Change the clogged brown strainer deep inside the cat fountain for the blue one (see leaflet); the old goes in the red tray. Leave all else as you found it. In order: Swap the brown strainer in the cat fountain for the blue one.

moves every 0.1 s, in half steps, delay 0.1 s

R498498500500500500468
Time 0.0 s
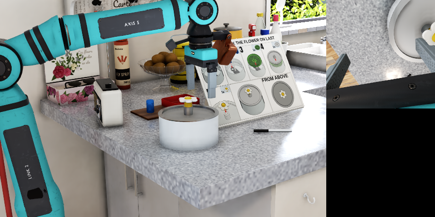C516 R520588606500600500458500591110

R494498510500498500500
R489496528500496500500
R480496553500492500500
R474494579500488500500
R467494595500484500500
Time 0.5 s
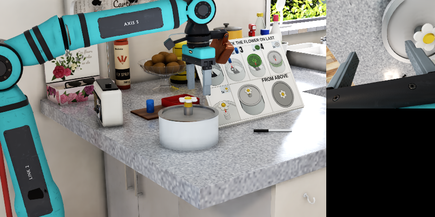C516 R519587612500600500455500589078

R465494601502484500500
R469494591502486500500
R476496573502488500500
R485496548
R489498524
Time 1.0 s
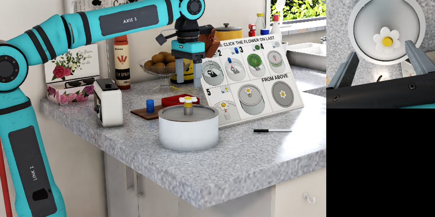C516 R512587631500600499446501584078

hold
hold
hold
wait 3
R498496498
hold
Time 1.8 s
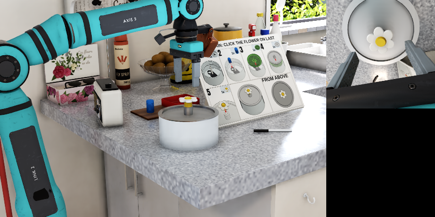C516 R512587633500600500445500584078

hold
hold
R498516498
R498536500
R500562500
R502574502
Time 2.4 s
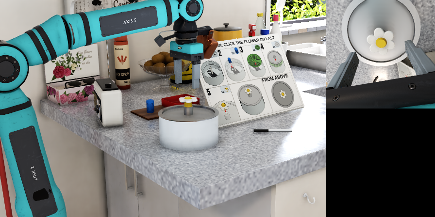C516 R512589632500600500445500584078

R502572500
R500556500
R498532500
hold
hold
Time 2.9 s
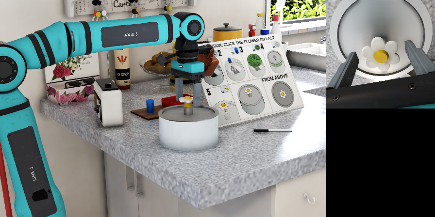C516 R512602633500600500445500584078

R498498498500500498460
R498498498500500500460
R498498498500500500460
R498498500500500500490
R498498500500500500490
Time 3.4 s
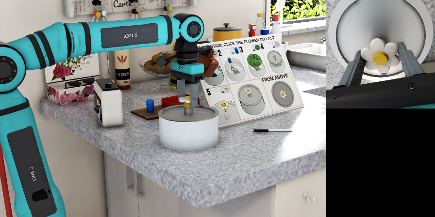C516 R512603633500600500445500584053

R498498500500500500490
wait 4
R498486498
R498474498
R498456498
R498454500
R498464500
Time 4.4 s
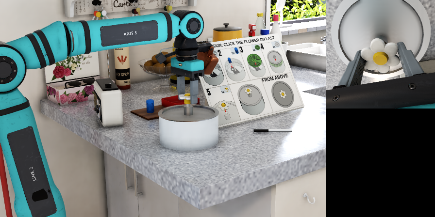C516 R512600633500600500445500584053

hold
hold
hold
R522500505
R548504511
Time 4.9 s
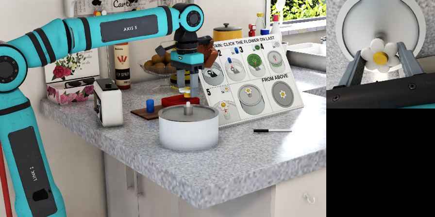C516 R512595633500600500445500584053

R583510521
R605516525
R619522530
R621532530
R611552527
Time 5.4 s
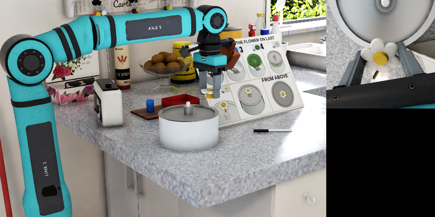C516 R532599638500600500445500584053

R597574523
R573600518
R552614512
R528612507
R514596502
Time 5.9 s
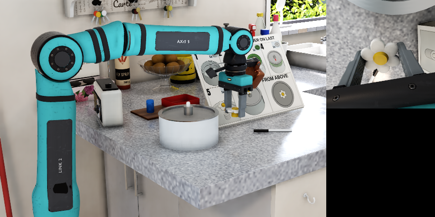C516 R550618643500600500445500584053

R504572500
R500548500500500500525
R498524500
hold
hold
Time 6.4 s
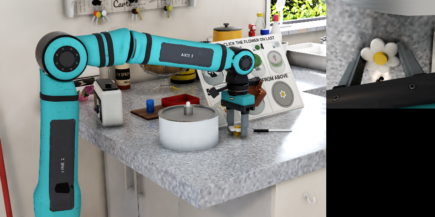C516 R551631643500600500445500584053

R498498498
hold
hold
hold
R498472500
R496444500
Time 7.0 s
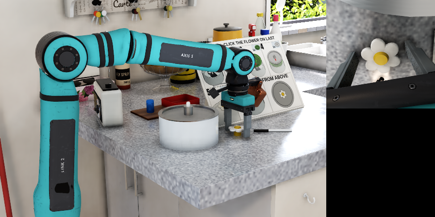C516 R551631643500600500445500584078

R486408498
R472388493500500500474
R446384486
R421394480
R395416473
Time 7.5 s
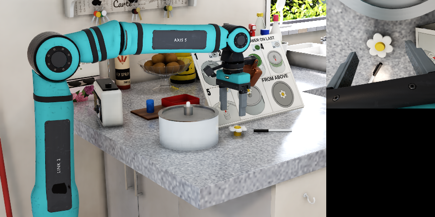C516 R546611642500600500445500584078

R379434470
R373452468
R373460468
R391468473
R417476479
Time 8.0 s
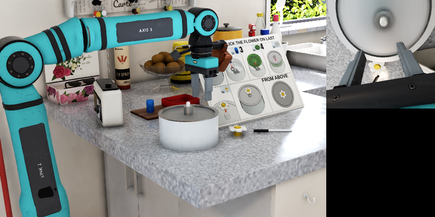C516 R520599635500600500445500584052

R450486486
R478492493500502500500
R492496498
hold
hold
R498512498
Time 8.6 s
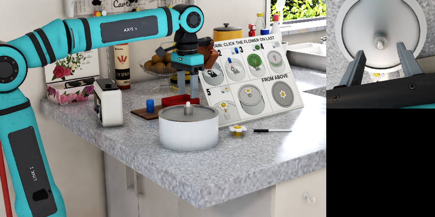C516 R512596633500600500446500584052

R498528498
R498548498
R498560500
R498556500
R498544500
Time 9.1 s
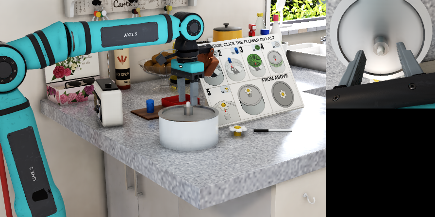C516 R512603633500600500446500584052

R498524498
hold
hold
R498498500500500500460
R498498500500500500460
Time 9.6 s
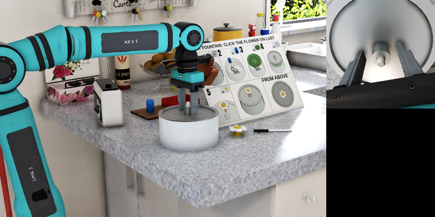C516 R512609633500600500446500584052

R498498500500500500460
R498498498500500500474
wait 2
R498484500
R498468500
R500444500
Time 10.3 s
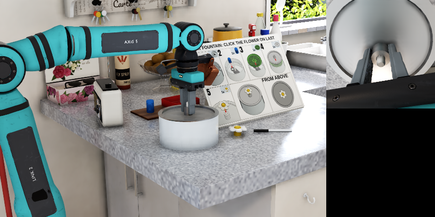C516 R512609633500600500446500584026

R500428500
R498430498
R498442498
R498464498
hold
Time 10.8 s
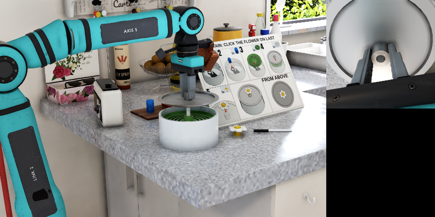C516 R512597633500600500446500584026

hold
R498496500
hold
R500496498
R514488492
R535482483
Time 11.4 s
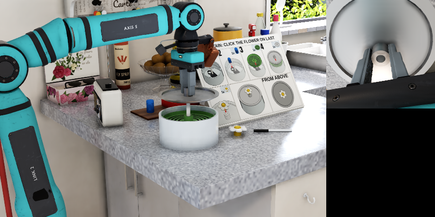C516 R512594633500600500446500584026

R565484468
R591494457
R610504449
R616512445
R616518445
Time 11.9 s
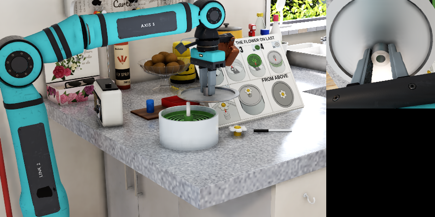C516 R529593625500600500446500584026

R614524445
R610534447
R606546449
R597564453
R585580459
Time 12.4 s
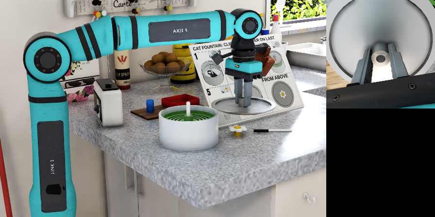C516 R554601614499600500446500584026

R567598468
R549608477
R528604487
R514590492
R504566498
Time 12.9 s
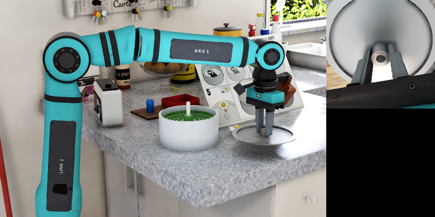C516 R567622609500600500446500584026

R500544500500500500526
R498522500
hold
hold
hold
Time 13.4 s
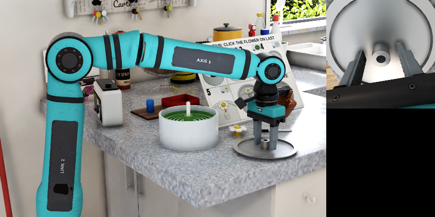C516 R567630608500600500446500584052

hold
hold
hold
R498496502
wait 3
R498476500
R494454502
R478426509
R457414519
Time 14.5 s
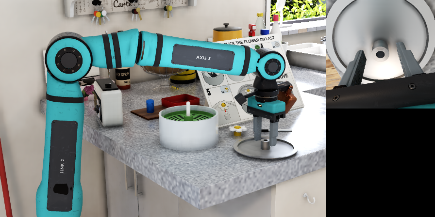C516 R567626609500600500446500584052

R431412530
R413422539
R401430545
R397438547
R393444547
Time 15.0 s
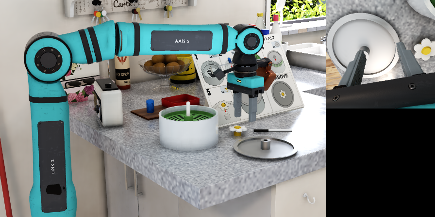C516 R551609616500600500446500584052

R390448549
R388450549
R390452549502498500500
R390458549
R393466547
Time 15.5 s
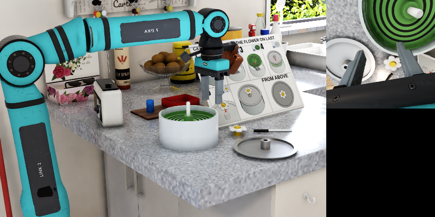C516 R528598626500600500445501584052

R411482539
R435498528
R463506517
hold
hold
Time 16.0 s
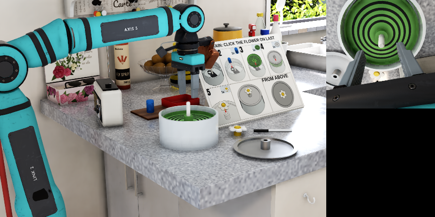C516 R512596633500600500445500583052

hold
hold
R498518498
R498540498
R498572498
R498588500
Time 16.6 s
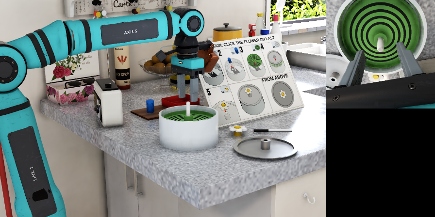C516 R512600633500600500445500584052

R498584500
R498564500
R498536498
hold
hold
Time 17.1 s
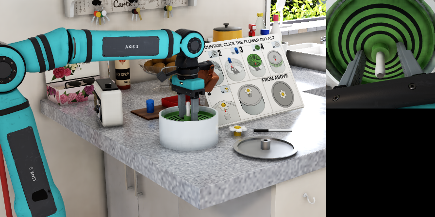C516 R512615633500600500445500584052

R498498500500500500460
R498498500500500500460
R498498500500500500460
R498498498500500500473
hold
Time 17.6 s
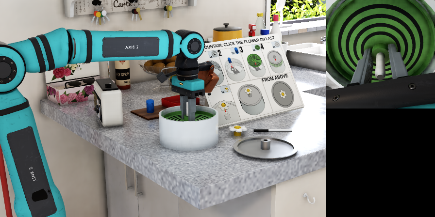C516 R512615633500600500445500584026

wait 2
R498478500
R498454500
R498424500
R498406500
R498408500
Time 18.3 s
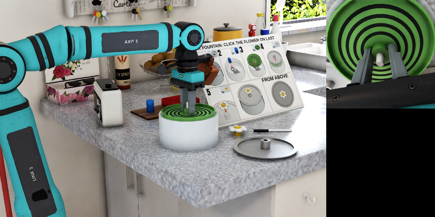C516 R512607633500600500445500584026

R498422498
R498452498
hold
hold
hold
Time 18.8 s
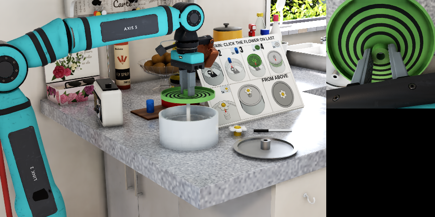C516 R512595633500600500445500584026

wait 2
R502488484
R505480462
R512482428
R515494402
R520508385
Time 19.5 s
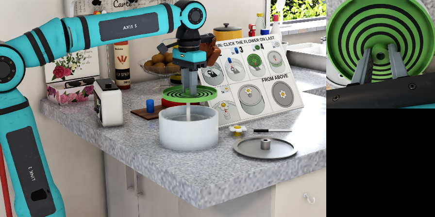C516 R514593626500600501445499584026

R520516379
R522520377
R522522377
R522528381
R519538387
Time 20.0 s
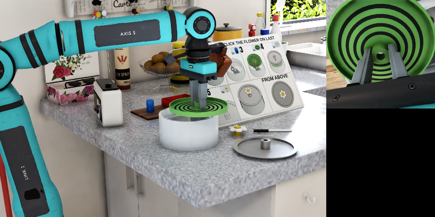C516 R519597600499600501445499584026

R515562406
R510588430
R505610456
R503616472498500498500
R500606486
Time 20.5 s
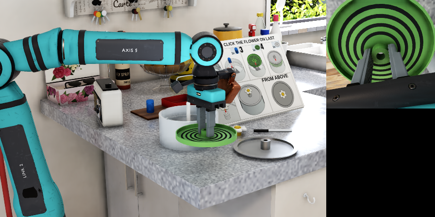C516 R522614583499600500445499584026

R498586492
R498562498
R498542500500500500526
R498522500
hold
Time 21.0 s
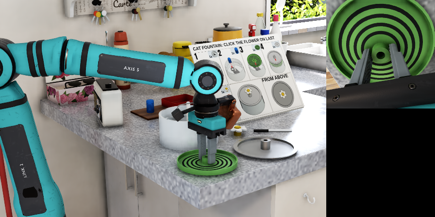C516 R522630582500600500445500584041

R498500500
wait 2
R498476500
R496452502
R492418512
R485400528500498500496
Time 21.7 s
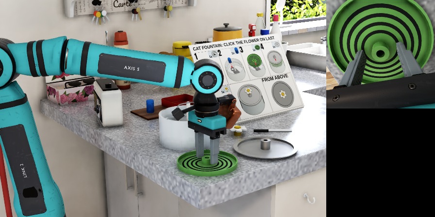C516 R522628582500600500445500584052

R476398551500496500500
R466408573500494500500
R457428593500494500500
R451442605502494500500
R449458610502494500500
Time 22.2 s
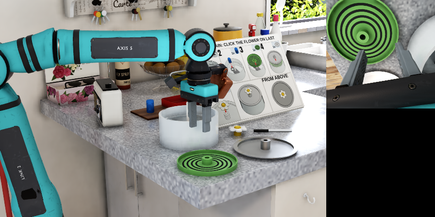C516 R517608594500600499443501582048

R448468614502492500500
R446478614502492500500
R449486610502492500500
R457500591502494500500
R468512565
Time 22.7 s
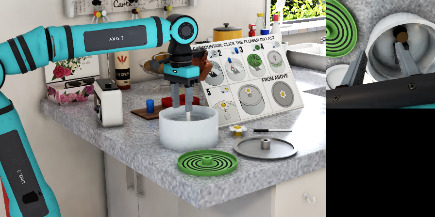C516 R506601618501600499438501579048

R481514535502498502500
hold
hold
R498500500
hold
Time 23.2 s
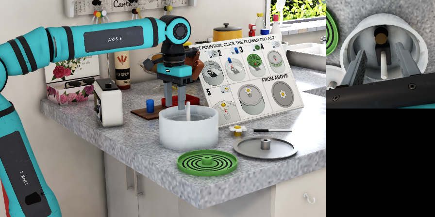C516 R502603626500600500437500578048

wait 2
R500518500
R500540502
R500570502
R500586502
R500580500
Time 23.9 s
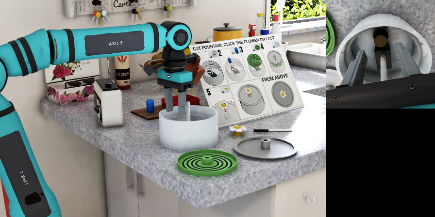C516 R502609627500600500437500578048

R500562500
R500534500
hold
hold
R498498498500500498460
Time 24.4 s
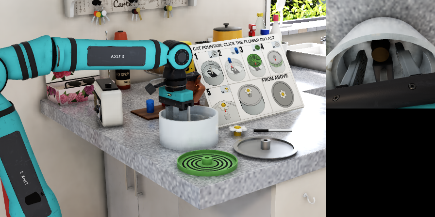C516 R503622627500600500437500578048

R498498498500500498460
R498498500500500500465
R498498500
hold
hold
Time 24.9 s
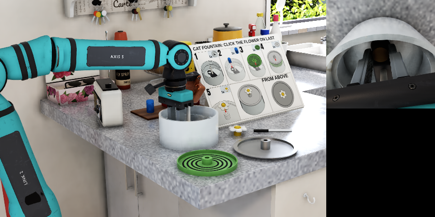C516 R503622627500600500437500578026

R498476498
R498450500
R498420500
R498404500
R496402502
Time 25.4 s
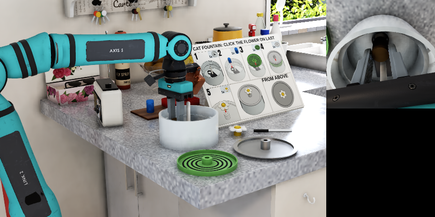C516 R503613627500600500437500578026

R492410508500498500500
R473432533500494500500
R454454563500490500500
R435476588500486500500
R427490602500484500500
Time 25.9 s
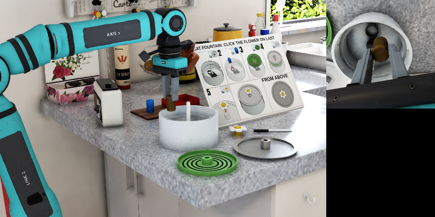C516 R498598634501600500434501575026

R425498610502484500500
R426502614502484502500
R434506618502482502500
R444506620502482502500
R458508627502480502500
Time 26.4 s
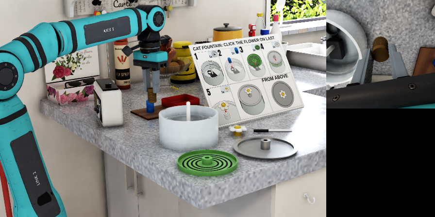C516 R483598657501600499425501566026

R472510629502480502500
R490512632502480502500
R506512630502480500500
R526512629502480500500
R542512625500480500500
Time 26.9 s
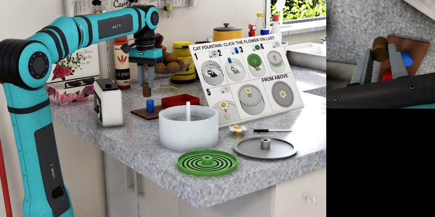C516 R479600685500600500416500554026

R558514618500480500500
R571514610500482500500
R579514602502482500500
R585514599502484500500
R585518595502484500500
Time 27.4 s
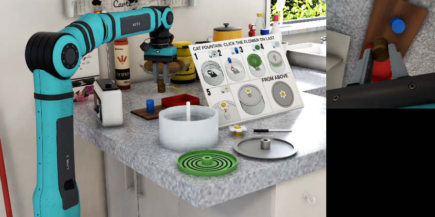C516 R493603711500600500409500542026

R581524591500484500500
R566530570500488498500
R545532547500492498500
R523522523502496498500
hold
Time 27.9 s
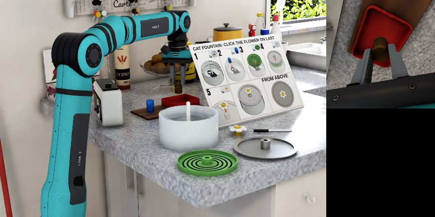C516 R508609727500600499406500533026

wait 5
R500498496
hold
R500496494
R498496496
hold
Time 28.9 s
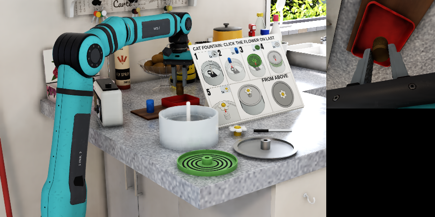C516 R509610728500600500406500533026

hold
R500512498
R500528498
R500542498
R498546498
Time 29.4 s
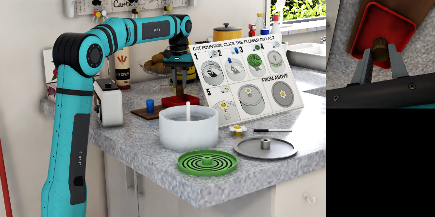C516 R509613728500600500406500533026

R498540496
R498528496500500500526
R498514496
hold
hold
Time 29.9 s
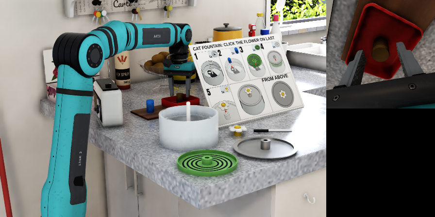C516 R509621727500600500406500533052

R500498498
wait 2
R498478498
R492462494
R473450481
R447454464
R421466450
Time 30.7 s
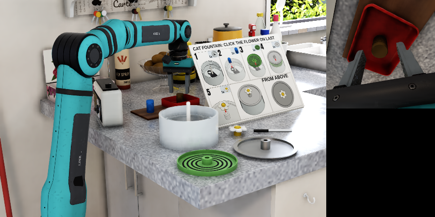C516 R507616727500600500406500533052

R406478439
R398488435
R402494437
R418496445
R439496460
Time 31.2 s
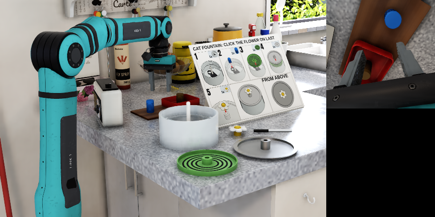C516 R488612715501600500405501533052

R465496475
hold
R494498496
R498498498
hold
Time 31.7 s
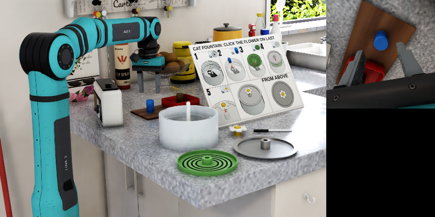C516 R480612710500600500406500533052

R498500496
R498518498
R500538498
R500552498
R500550498
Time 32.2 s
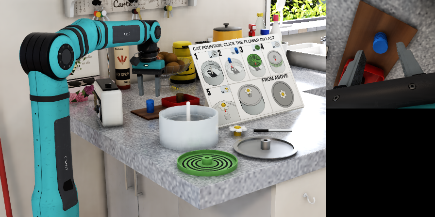C516 R480616710500600500406500533052

R498532498
R498514498
hold
R500498496502500500460
R500498496502500500460
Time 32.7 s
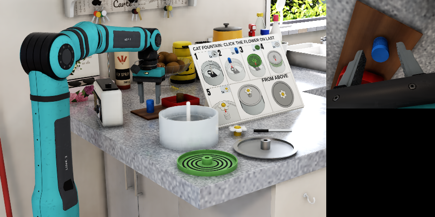C516 R480622710500600500406500533052

R500498496500500500460
R498498498500500500473
hold
hold
hold
R500478494
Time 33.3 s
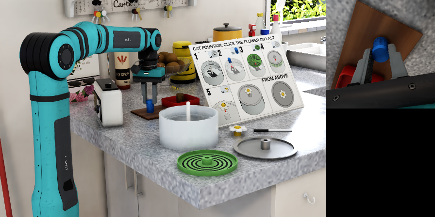C516 R480622710500600500406500533026

R498458488
R497440460500506500500
R496434428500512500500
R497438398500516500500
R498446384500518500500
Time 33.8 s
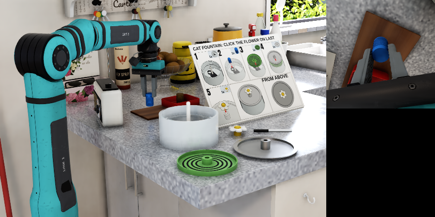C516 R480612702500600500407500537026

R500456378500520500500
R504460376500522500500
R510462376498522500500
R516464374498522500500
R524468377498520500500
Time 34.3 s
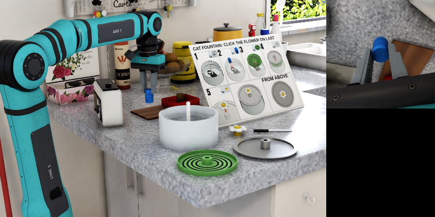C516 R481603676499600501414499551026

R530468377498522498500
R538470379498522498500
R544474379498522498500
R550476383498522500500
R556478386498520500500
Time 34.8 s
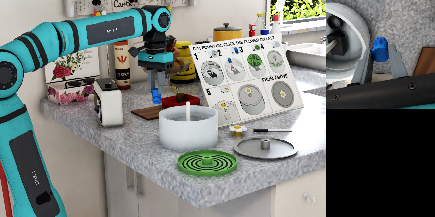C516 R489597651500600501423499564026

R559484388498520500500
R561494394498520498500
R549510415498516498500
R534520441498512498500
R517520469
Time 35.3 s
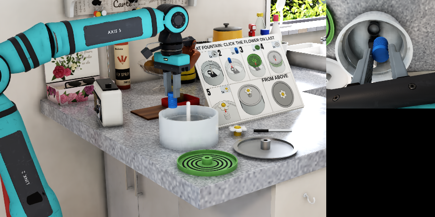C516 R501596629499600501433499574026

hold
hold
R500498498
hold
R498502498
R498518500
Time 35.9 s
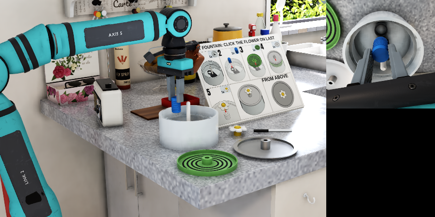C516 R503598626500600500434500575026

R498538500
R498566500
R498584500
R498584498
R498570498
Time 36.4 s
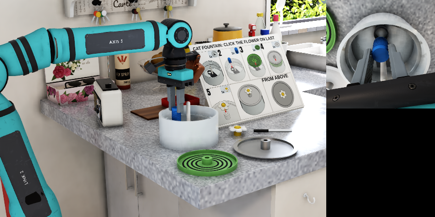C516 R503608626500600500434500575026

R498550498
R498536500
R498528500
R498524500
R498518498
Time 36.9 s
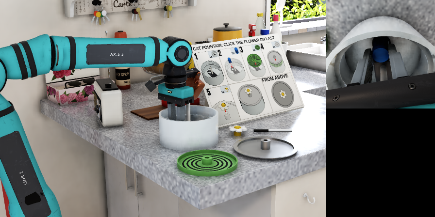C516 R503620626500600501434500575026

hold
hold
R500500500498500500520
hold
hold
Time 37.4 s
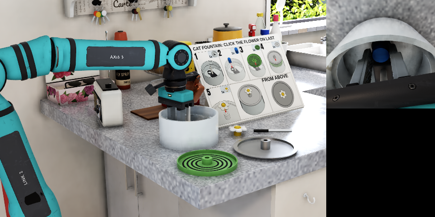C516 R503622626500600500434500575039

hold
hold
R498498498
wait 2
R498478500
R498454500
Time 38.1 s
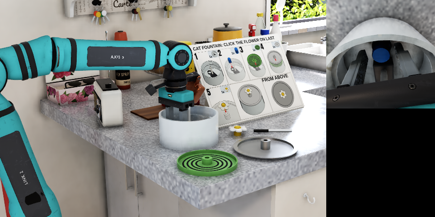C516 R503622626500600500434500575046

R498424498
R500408492
R511414468500502500500
R524432441500506500506
R537462411500508500500
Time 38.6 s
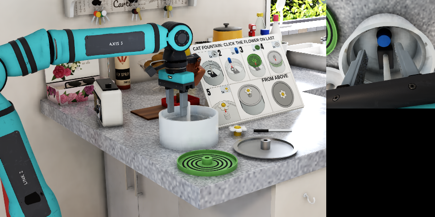C516 R504607624500600500435500576046

R543484395500510500500
R548502385500510500500
R548514383500510500500
R548524385498510500500
R545536389498510500500
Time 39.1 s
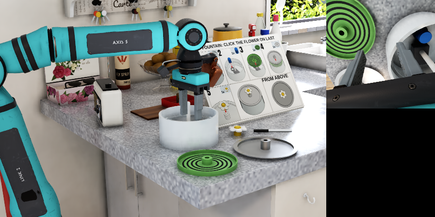C516 R514605601500600501440499580052

R543552397498508500500
R537566411498508500500
R524568437
R513560464
R502538484
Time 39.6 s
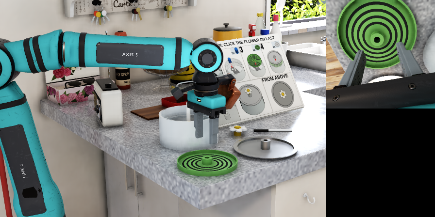C516 R522617583499600501445499583052

hold
R498504498
hold
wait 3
R498498502
hold
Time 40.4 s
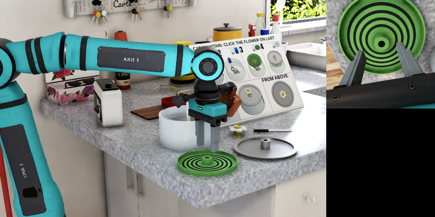C516 R523620582500600500445500583052

hold
R498498502
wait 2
R498520500
R496542500
R496558500
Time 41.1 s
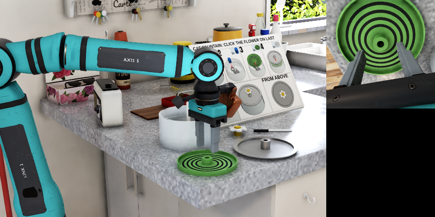C516 R523622582500600500445500583052

R496554500
R498536500
hold
hold
R498498500500500498460
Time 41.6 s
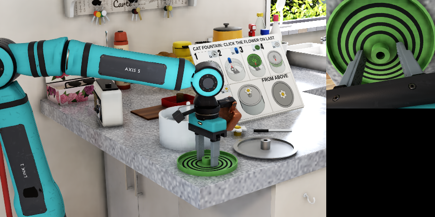C516 R523631582500600500445500583052

R498498500500500498460
R498498500500500500460
R498498500500500500472
hold
hold
R498476498
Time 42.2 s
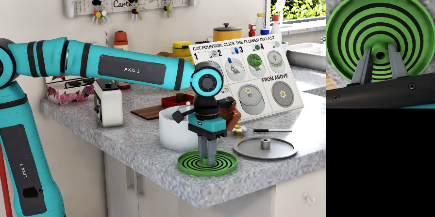C516 R523631582500600500445500583026

R498450500
R498412502
R496388508
R493374520
R491376534
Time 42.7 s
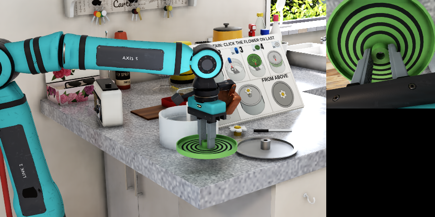C516 R522616583500600500445500583026

R488396560
R483420584
R479446607
R474460619
R474472627
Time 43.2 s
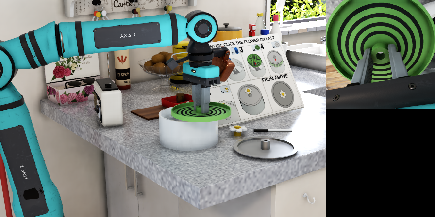C516 R519597599500600499445501583026

R474476629
R474482629
R474488625
R479502601
R484514574
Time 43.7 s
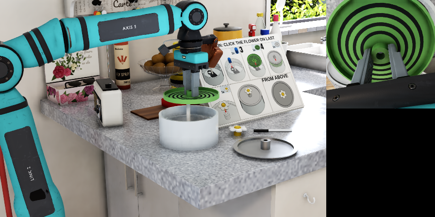C516 R514593626500600499445501583026

R491516540
hold
R498502504
hold
hold
R498512500
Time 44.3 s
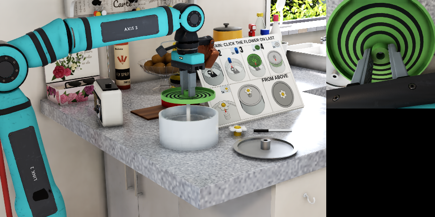C516 R513596633500600500445500583026

R498524500
R498532498
R498534498
R498542498
R498550500
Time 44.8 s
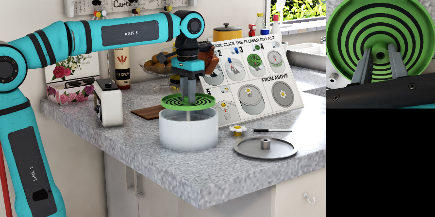C516 R513601633500600500445500583026

R498560500
R498560500
R498552498
R498538498
R498520498
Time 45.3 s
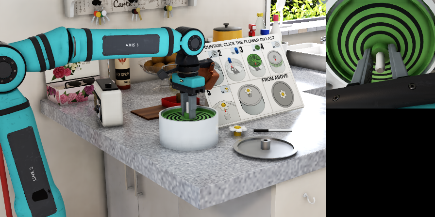C516 R513614633500600500445500583026

hold
hold
hold
R498500500500500500526
hold
hold
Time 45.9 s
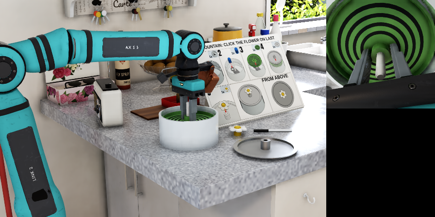C516 R512616633500600500445500584043

hold
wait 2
R498474500
R500446500
R502410498
R508392494
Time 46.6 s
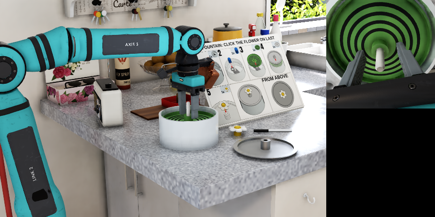C516 R513611633500600500445500584052

R537408481
R567442466
R597488453
R612520447
R616544444
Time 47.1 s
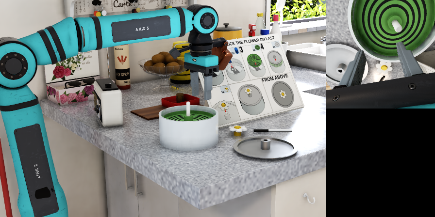C516 R525597628500600501445499584052

R616554444
R616560444
R614560445
R614562445498502498500
R610560447
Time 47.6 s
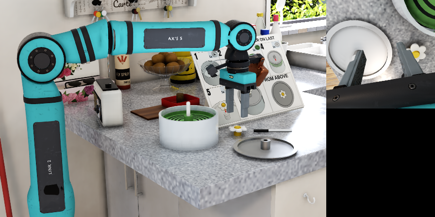C516 R550609616499600501445499584052

R593552455
R571540466
R541522479
hold
hold
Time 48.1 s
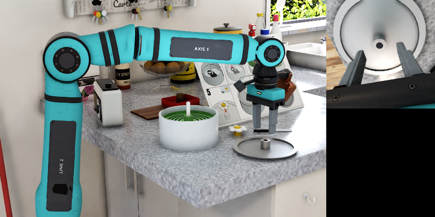C516 R567618608500600500446500584052

hold
R498512500
R500526500
R500544500
R500554500
R498550500
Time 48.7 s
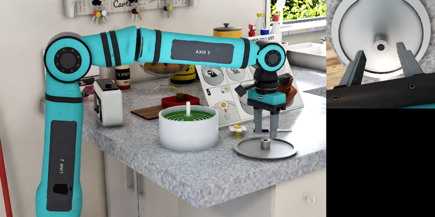C516 R567622608500600500446500584052

R498540500
R498522500
hold
hold
R498496500500500500460
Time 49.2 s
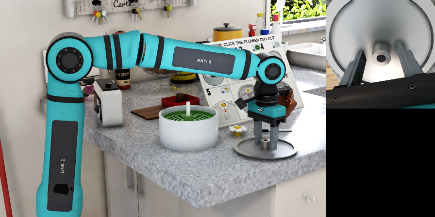C516 R568631608500600500446500584052

R498496500500500500460
R498496500500500500461
R498498500
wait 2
R498474500
R496446502
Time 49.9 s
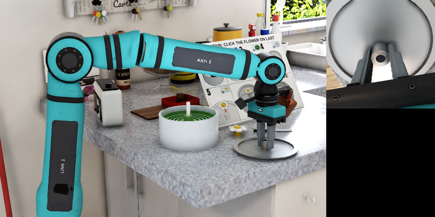C516 R568631608500600500446500584026

R488408506
R474384511
R455376519
R437382528
R415400537
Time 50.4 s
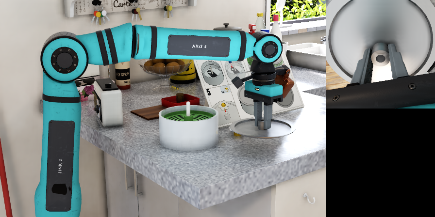C516 R564613610500600500446500584026

R399418545
R386438551
R380454554
R376468556
R374476556
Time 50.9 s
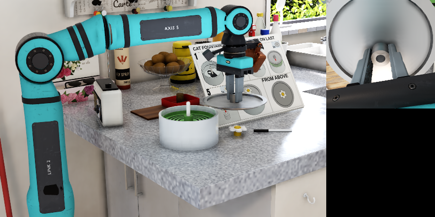C516 R543596619501600499446501584026

R374482556
R378490554
R399504545
R425514532
R457514517
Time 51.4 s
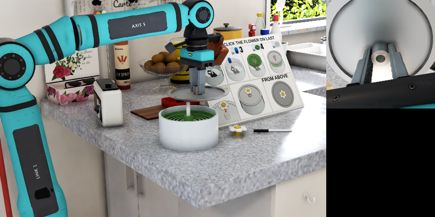C516 R517593631501600499446501584026

hold
R494502502
hold
hold
R498510500
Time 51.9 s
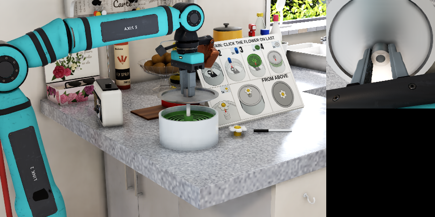C516 R512595633500600500446500584026

R498524500
R498532498
R498534498
R498542498
R498550500
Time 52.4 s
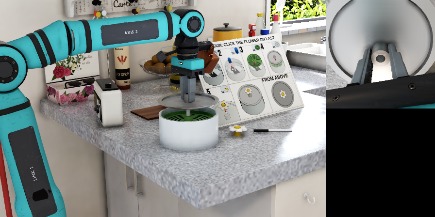C516 R512600633500600500446500584026

R498548500
R498536500
R498520498
hold
hold
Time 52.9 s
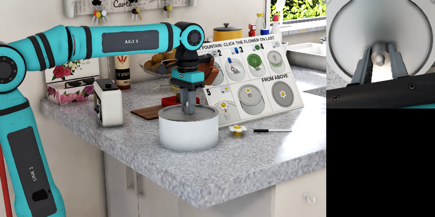C516 R512610633500600500446500584026

hold
R498500500500500500526
hold
hold
hold
R498498498
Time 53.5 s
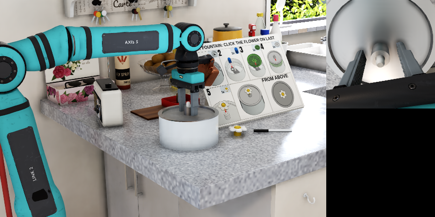C516 R512610633500600500446500584052

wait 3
R498478500
R500456500
R506440500
R518440505500500500526
R548458511
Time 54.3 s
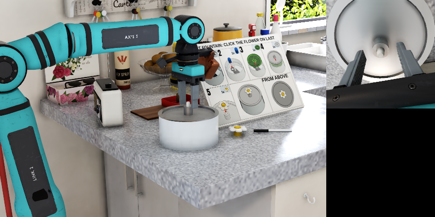C516 R513603633500600500446500584052

R579482520
R605504525
R615518528
R615528528
R611540527500498498500
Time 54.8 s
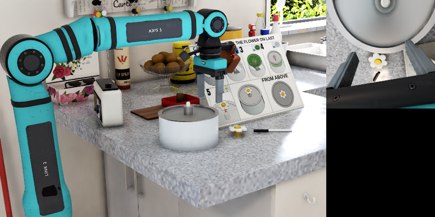C516 R532601638499600500446500584078

R599558525
R583572521
R556572514
R530562507
R510536502
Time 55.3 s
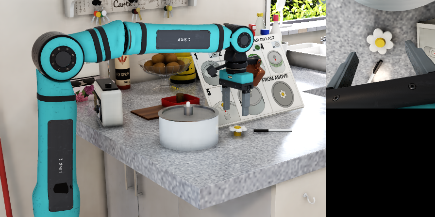C516 R551615643500600499445500584078

R500516500
hold
hold
hold
R500512500
R500528500
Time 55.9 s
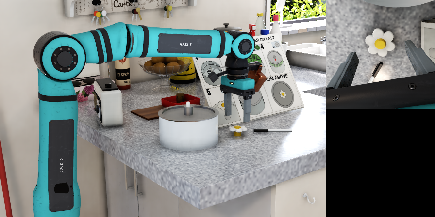C516 R551618643500600500445500584078

R500548500
R500556498
R498552498502500500500
R498540498
R498522500
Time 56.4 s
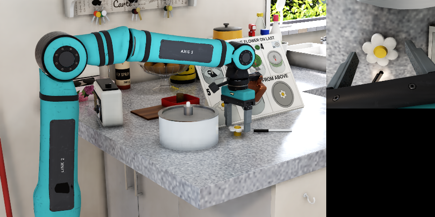C516 R552628643500600500445500584078

hold
hold
R498498500500500500460
R498498498500500500460
R498498498500500500460
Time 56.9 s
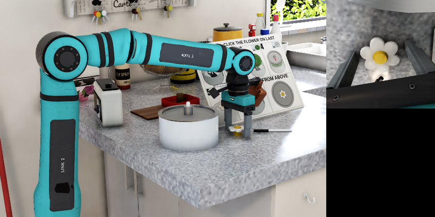C516 R552631643500600500445500584072

R498498498500500500460
R498498500500500500490
R498498500500500500490
R498498500500500500490
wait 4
R498476500
R498452500
R490418498
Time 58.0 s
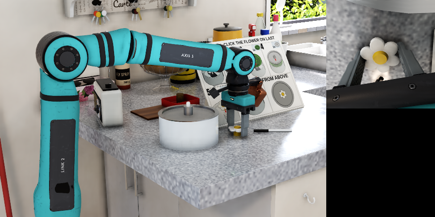C516 R552631643500600500445500584053

R480398493
R464388489
R448390486
R427402482
R411414477
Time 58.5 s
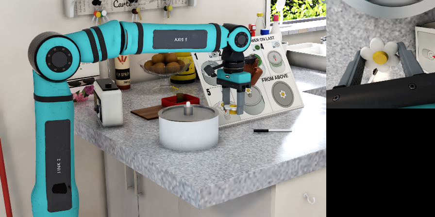C516 R547611642500600500445500584053

R397432475
R389446473
R385458470
R389468471
R409488477
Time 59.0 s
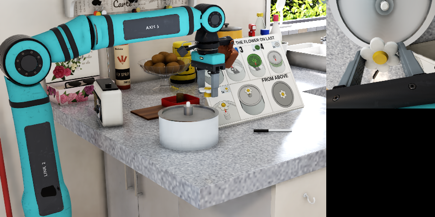C516 R526596636500600500445500584053

R434504484
R464510491
hold
hold
hold
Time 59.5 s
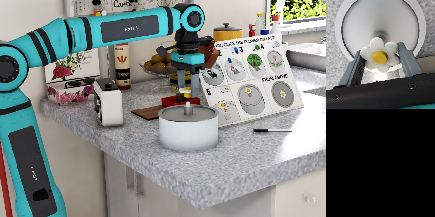C516 R512596633500600500445500584053

R498512498
R498524498
R498532500
R498532500
R498530500500500498500
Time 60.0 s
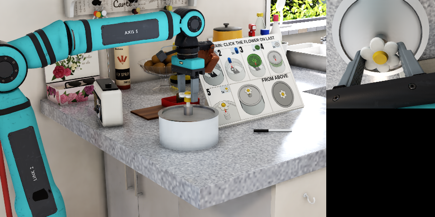C516 R512600633499600500445500584053

R498528498
R498526498
R498528500
R498528500
hold
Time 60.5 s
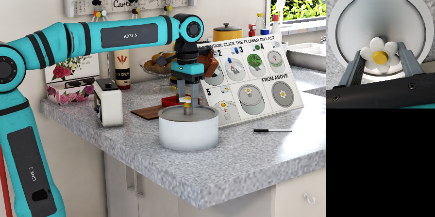C516 R512603633501600500445501584053

hold
R498518498
R498510498
R498502498
R498494498
hold
R498492498
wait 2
R498492498500500502532
hold
R498496500
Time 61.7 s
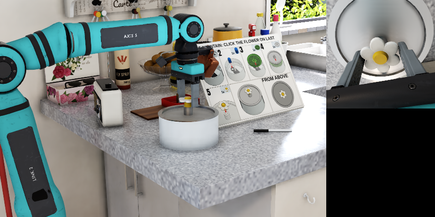C516 R512603633501600500445500584068

hold
R498488500500500500525
R498468498
R494438498
R490410496
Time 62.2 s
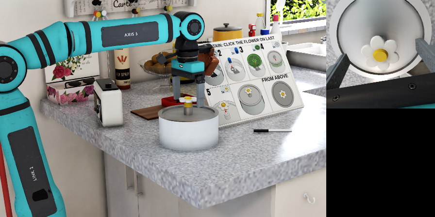C516 R512601633500600500445500584110

R478392489
R463388481
R453402475
R455424477
R469450483
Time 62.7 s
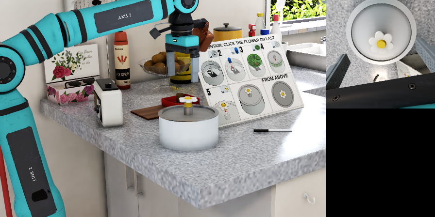C516 R507580630500600500445500584110

R482474491
hold
hold
hold
hold
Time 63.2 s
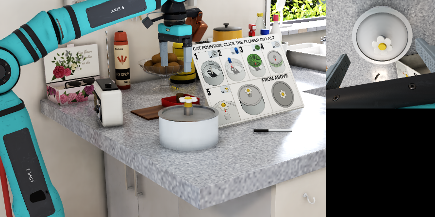C516 R503574628500600500445500584110

hold
hold
hold
hold
hold
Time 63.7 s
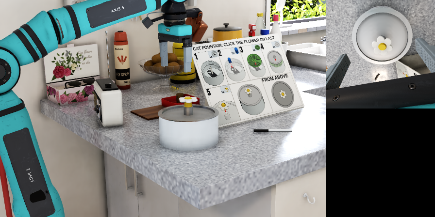C516 R503574628500600500445500584110

done
